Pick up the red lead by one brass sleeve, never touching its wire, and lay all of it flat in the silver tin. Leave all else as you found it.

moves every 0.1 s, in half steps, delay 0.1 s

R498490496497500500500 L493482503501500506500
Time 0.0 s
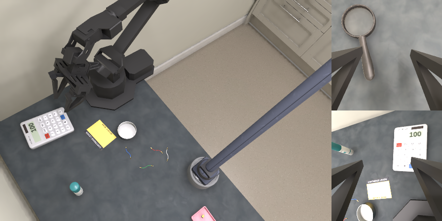C562 R449679338470580447437525574066 L520696245468587537578502562066

R501492491497500498500
R515498479496500488500
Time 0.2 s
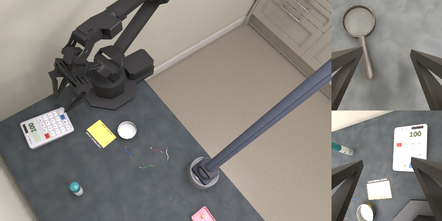C562 R449679338470580447437525573066 L520696245468587537578502562066

R542506454493500468500
R583516424494502442500
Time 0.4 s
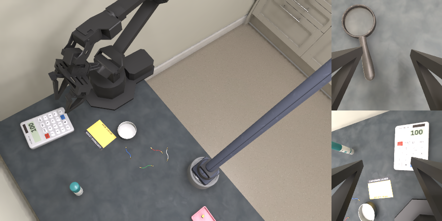C562 R450680337473581448438527574066 L520696245468587537578502562066

R625526402500506420500
R671536395515512403500
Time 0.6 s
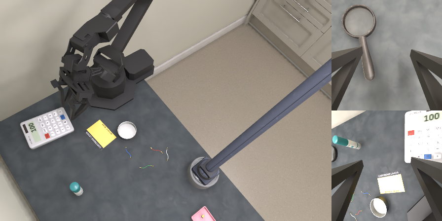C562 R456682332486584447445538574066 L520696245468587537578502562066

R708546406532518395500
R735556430551524396500
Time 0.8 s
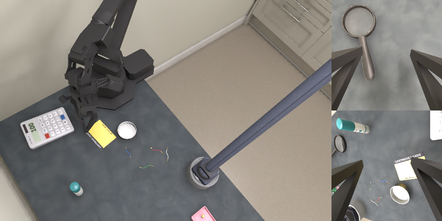C562 R470686324508587451460548578066 L520696245468587537578502562066

R742562462566530410500
R733564492576534426500
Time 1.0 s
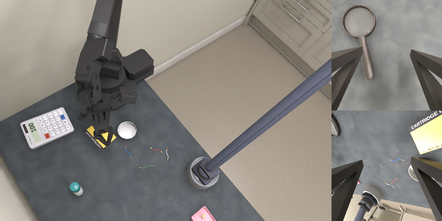C562 R488692319531588463479544587066 L520696245468587537578502562066

R705560514576532448500
R664550525564526464500
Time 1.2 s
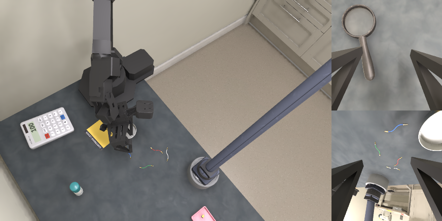C562 R506698320545587479495526597066 L520696245468587537578502562066

R614534522545518481500
R566516510525512488500
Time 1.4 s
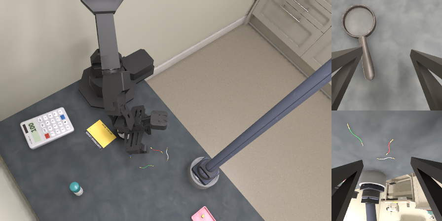C562 R519703323552585492503507600066 L520696245468587537578502562066

R533502499
hold
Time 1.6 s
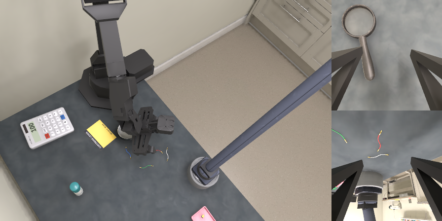C562 R523705324554584497506499600066 L520696245468587537578502562066

hold
R521504483498502499463
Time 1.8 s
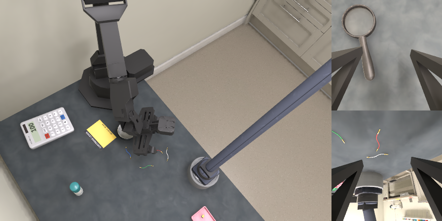C562 R524705324554584498507498600066 L520696245468587537578502562066

R535516478497504500500
R544526475494504501500
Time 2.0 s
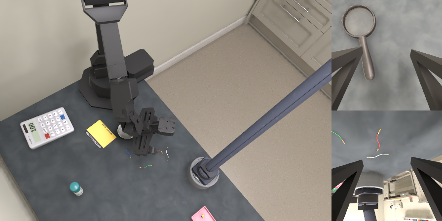C562 R525706324554584498507498600066 L520696245468587537578502562066

R544530475494504501500
R538528478494504501500
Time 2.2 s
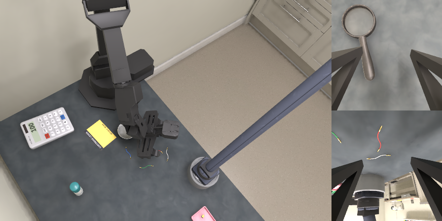C562 R528709323553585497508499600066 L520696245468587537578502562066

R531522480494504501500
R524514483
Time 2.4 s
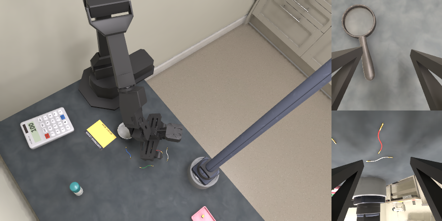C562 R530712322552585496510499600060 L520696245468587537578502562066

R518506485496502499500
R514500488
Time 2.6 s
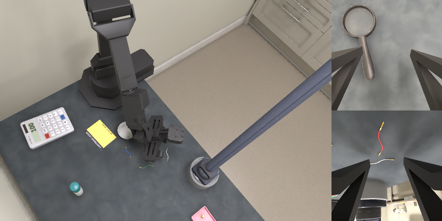C562 R531714321551586495510499599042 L520696245468587537578502562066

hold
hold
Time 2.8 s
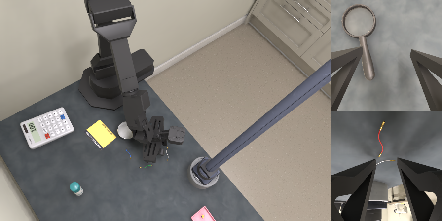C562 R532714321551586495511499599029 L520696245468587537578502562066

hold
R502496494497500498500
R497502498498502499500
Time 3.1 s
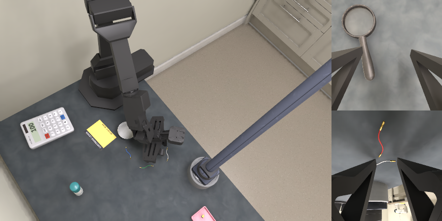C562 R532715321551586495511499599029 L520696245468587537578502562066

R496506499
R496508499
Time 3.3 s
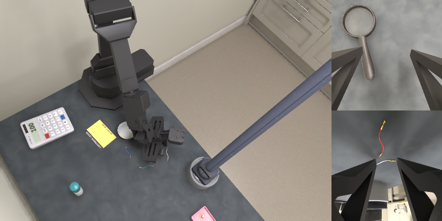C562 R532715321551586494511500599029 L520696245468587537578502562066

R497504498
hold
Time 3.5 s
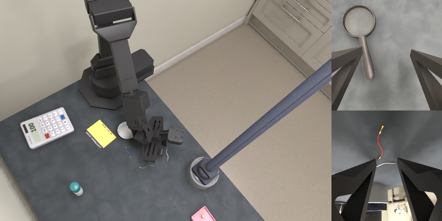C562 R531715321551586494512500599029 L520696245468587537578502562066

R498500496500500500497
hold
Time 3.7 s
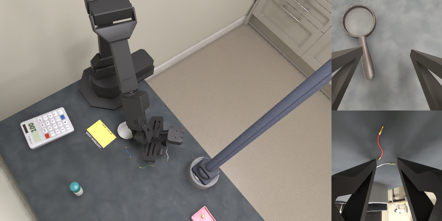C562 R531715321552585494512500599029 L520696245468587537578502562066

R498500499500500500497
hold
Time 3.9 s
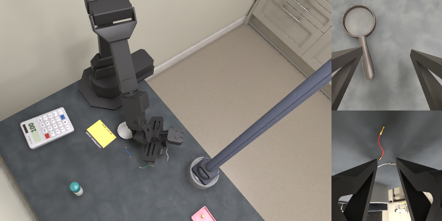C562 R531715321552585494512500599026 L520696245468587537578502562066

R498500499500500500497
hold
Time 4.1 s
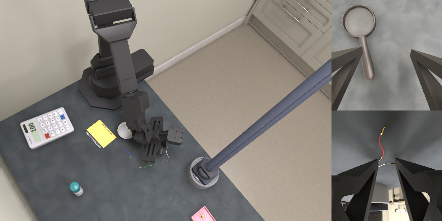C562 R531715321552585494512500599023 L520696245468587537578502562066

R500500500500500500497
hold
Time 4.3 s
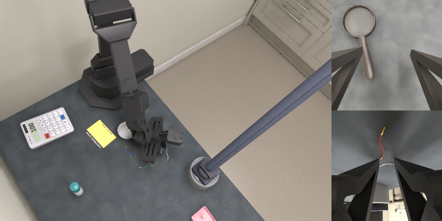C562 R531715321552585494512500599021 L520696245468587537578502562066

R500500500500500500497
hold
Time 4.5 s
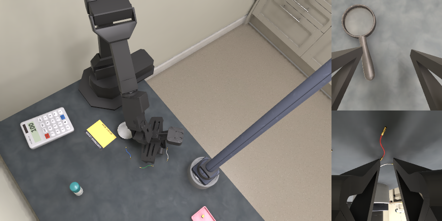C562 R531715321552585494512500599018 L520696245468587537578502562066

R500500503500498500497
hold
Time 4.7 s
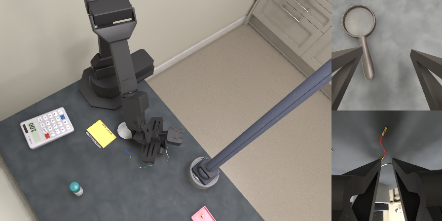C562 R531715321552585494513500599015 L520696245468587537578502562066

R500500503500498500497
hold
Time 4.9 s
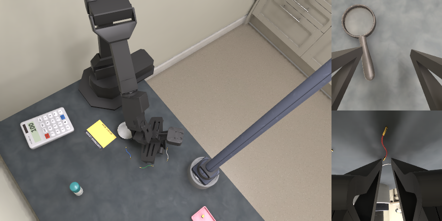C562 R531715321552585494513500599013 L520696245468587537578502562066

R502500504500498500497
hold
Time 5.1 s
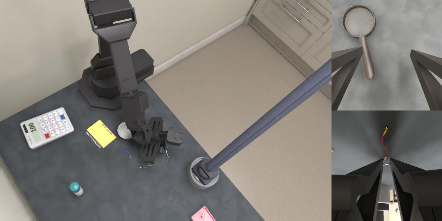C562 R531715321551585493513500599010 L520696245468587537578502562066

R502500504500498500497
hold
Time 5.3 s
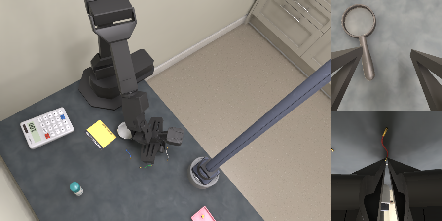C562 R531715321552585493513500599003 L520696245468587537578502562066

hold
hold
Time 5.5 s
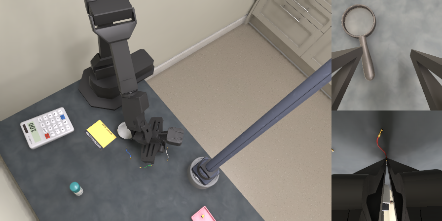C562 R531715321552585493513500599001 L520696245468587537578502562066

hold
hold
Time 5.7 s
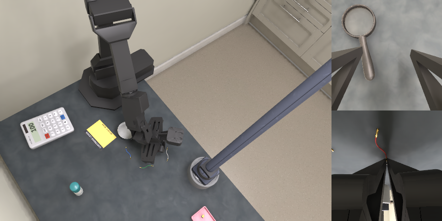C562 R531715321552585493513500599001 L520696245468587537578502562066

hold
hold
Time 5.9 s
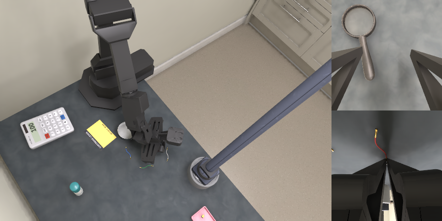C562 R531715321552585493513500599001 L520696245468587537578502562066

hold
hold
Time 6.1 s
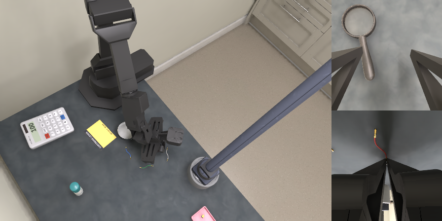C562 R531715321552585493513500599001 L520696245468587537578502562066

hold
hold
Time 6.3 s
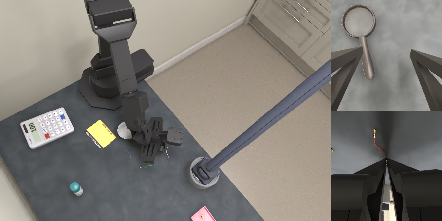C562 R531715321552585493513500599001 L520696245468587537578502562066

R501486496498500499500
R499470492497500498500
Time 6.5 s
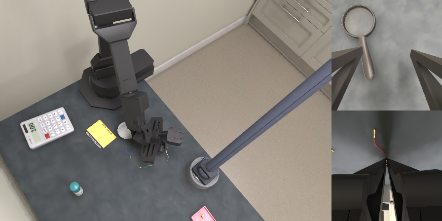C562 R531715321552585493513500599001 L520696245468587537578502562066

R490460498
R476452503496502499500
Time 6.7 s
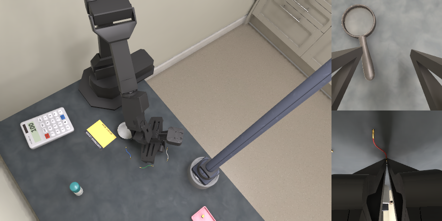C562 R531715321551586494512499599001 L520696245468587537578502562066

R463450511496504499500
R452452520497506500500
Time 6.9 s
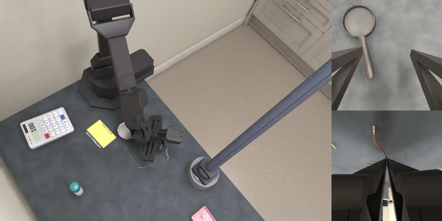C562 R530712321551586494512500599001 L520696245468587537578502562066

R443454526497510500500
R436460528497514500500
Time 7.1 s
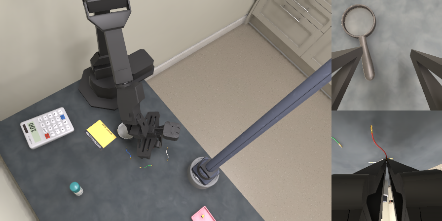C562 R526709323551586493514500599001 L520696245468587537578502562066

R427466534496516499500
R423474536497518498500
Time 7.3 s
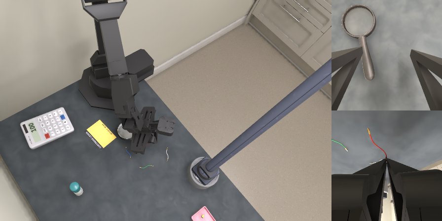C562 R521706325550586492517500599001 L520696245468587537578502562066

R422482538497520498500
R426490536497518500500
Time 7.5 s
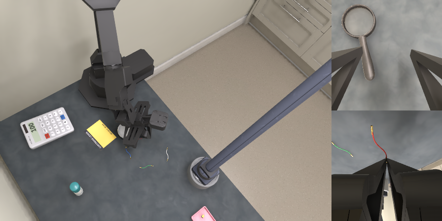C562 R515704328550586489521500598001 L520696245468587537578502562066

R438496532497516500500
R451500524497514500500
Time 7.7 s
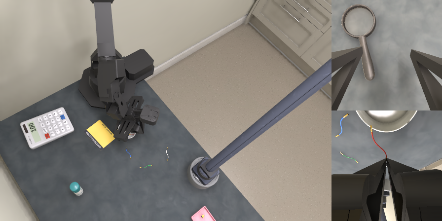C562 R509704331550586486527500596001 L520696245468587537578502562066

R466500517
R478500511497508500500
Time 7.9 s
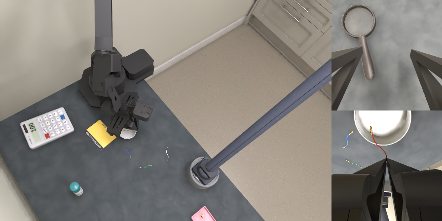C562 R505704334549586484531500595001 L520696245468587537578502562066

R487498505
hold
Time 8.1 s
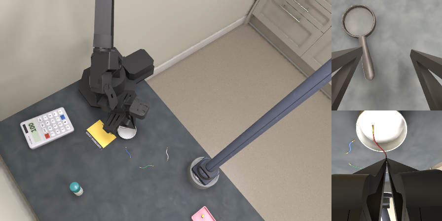C562 R503704335548586483533501594001 L520696245468587537578502562066

hold
hold
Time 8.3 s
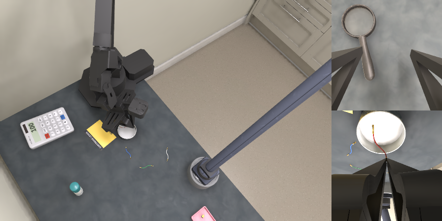C562 R502704335548586482534501594001 L520696245468587537578502562066

hold
hold
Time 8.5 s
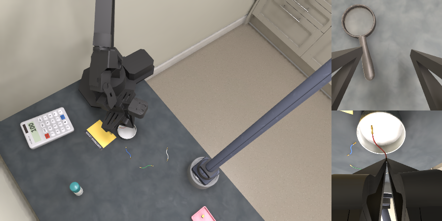C562 R502704335548586482534501594001 L520696245468587537578502562066

hold
hold
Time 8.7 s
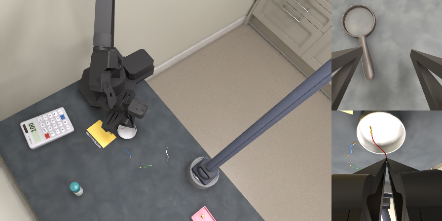C562 R502704335548586482534501594001 L520696245468587537578502562066

hold
hold
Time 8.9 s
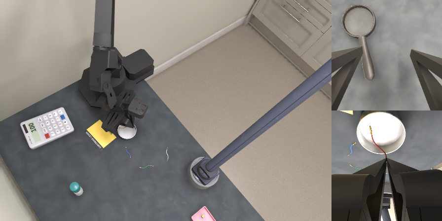C562 R502704335548586482534501594001 L520696245468587537578502562066

hold
hold
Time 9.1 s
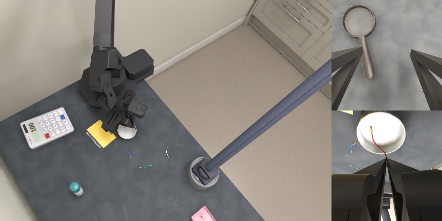C562 R502704336548586482534501594001 L520696245468587537578502562066

R502506497498500499500
R504518498500498497500
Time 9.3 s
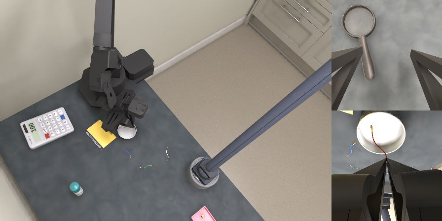C562 R502704336548586482534501594001 L520696245468587537578502562066

R505530496
R505536496
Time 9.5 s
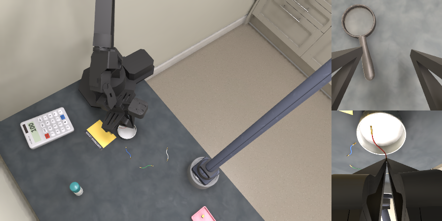C562 R502705335548586482533501594001 L520696245468587537578502562066

R503538495
R505536496
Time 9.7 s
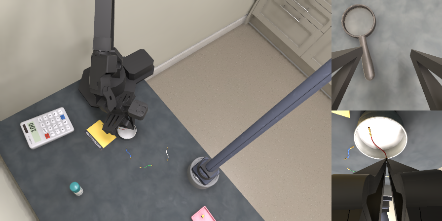C562 R503708335549586483532501595001 L520696245468587537578502562066

R505530496
R504524498
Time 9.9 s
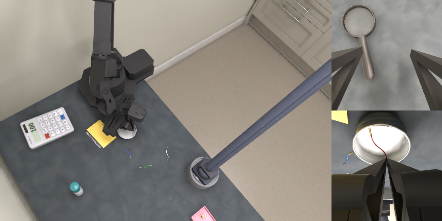C562 R503711335549586483533501595001 L520696245468587537578502562066

R504516498
R504510498498502499510
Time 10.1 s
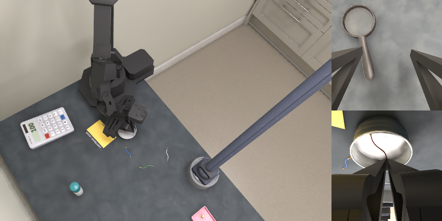C562 R503713335549586483533501595001 L520696245468587537578502562066

R504506498498500499508
hold
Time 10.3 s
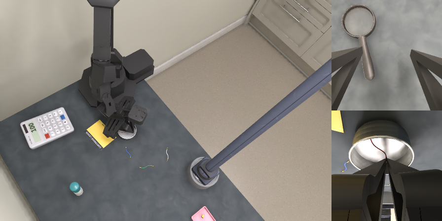C562 R503715335549586482533501594001 L520696245468587537578502562066

hold
hold
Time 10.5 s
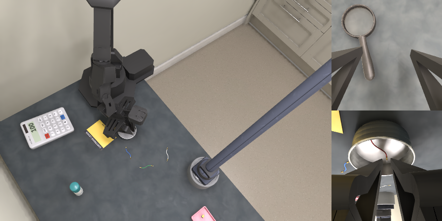C562 R503715335549585482533501594011 L520696245468587537578502562066

hold
hold
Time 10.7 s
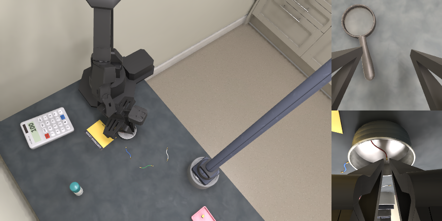C562 R503715335549585482533501594008 L520696245468587537578502562066

hold
R499482492497502500500
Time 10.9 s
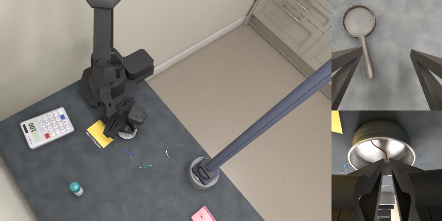C562 R503715335549585482533501594008 L520696245468587537578502562066

R496464488496502499500
R492440487494502501500
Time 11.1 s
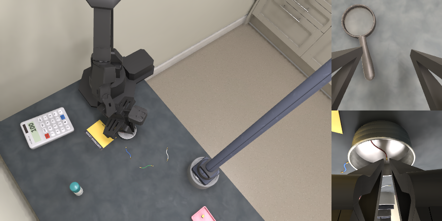C562 R503715335549585482533500594008 L520696245468587537578502562066

R484422489494500501514
R473410496
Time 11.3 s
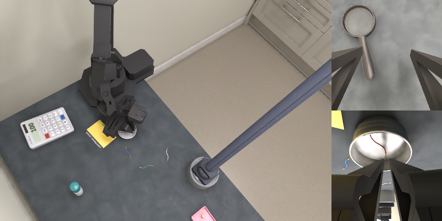C562 R503712335549585482534500594008 L520696245468587537578502562066

R463404504496500502534
R456410511
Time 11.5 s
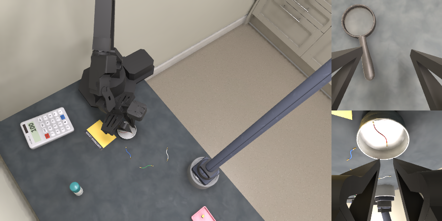C562 R501706335549585482534501594022 L520696245468587537578502562066

R454420514495502504536
R458434512
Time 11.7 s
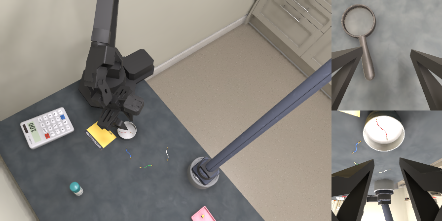C562 R498699336548586482534501594039 L520696245468587537578502562066

R467448506496500502500
R477464501
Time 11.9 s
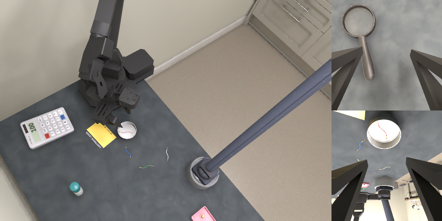C562 R495694338548586481534501594057 L520696245468587537578502562066

R488476496
hold
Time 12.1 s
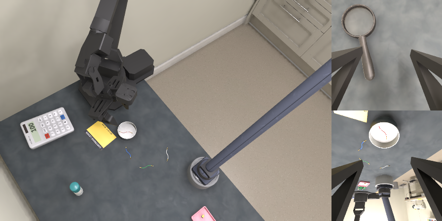C562 R493692339548586482534501594066 L520696245468587537578502562066

hold
hold
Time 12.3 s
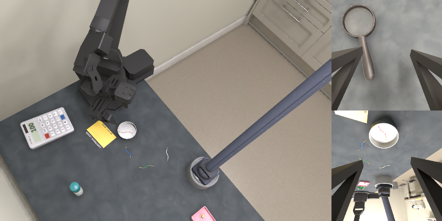C562 R493691339548586482534501594066 L520696245468587537578502562066

hold
hold
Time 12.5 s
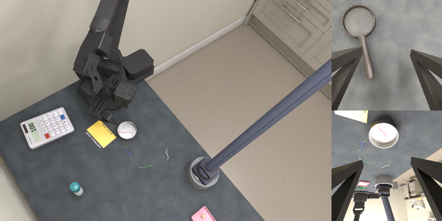C562 R493691339548586482534501594066 L520696245468587537578502562066

hold
hold
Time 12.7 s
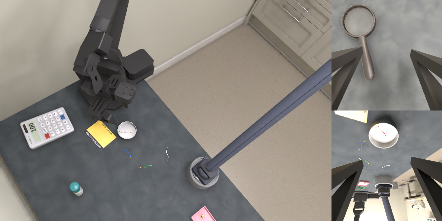C562 R493691339548586482534501594066 L520696245468587537578502562066

hold
hold
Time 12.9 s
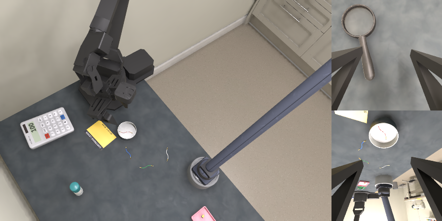C562 R493691339548586482534501594066 L520696245468587537578502562066

done
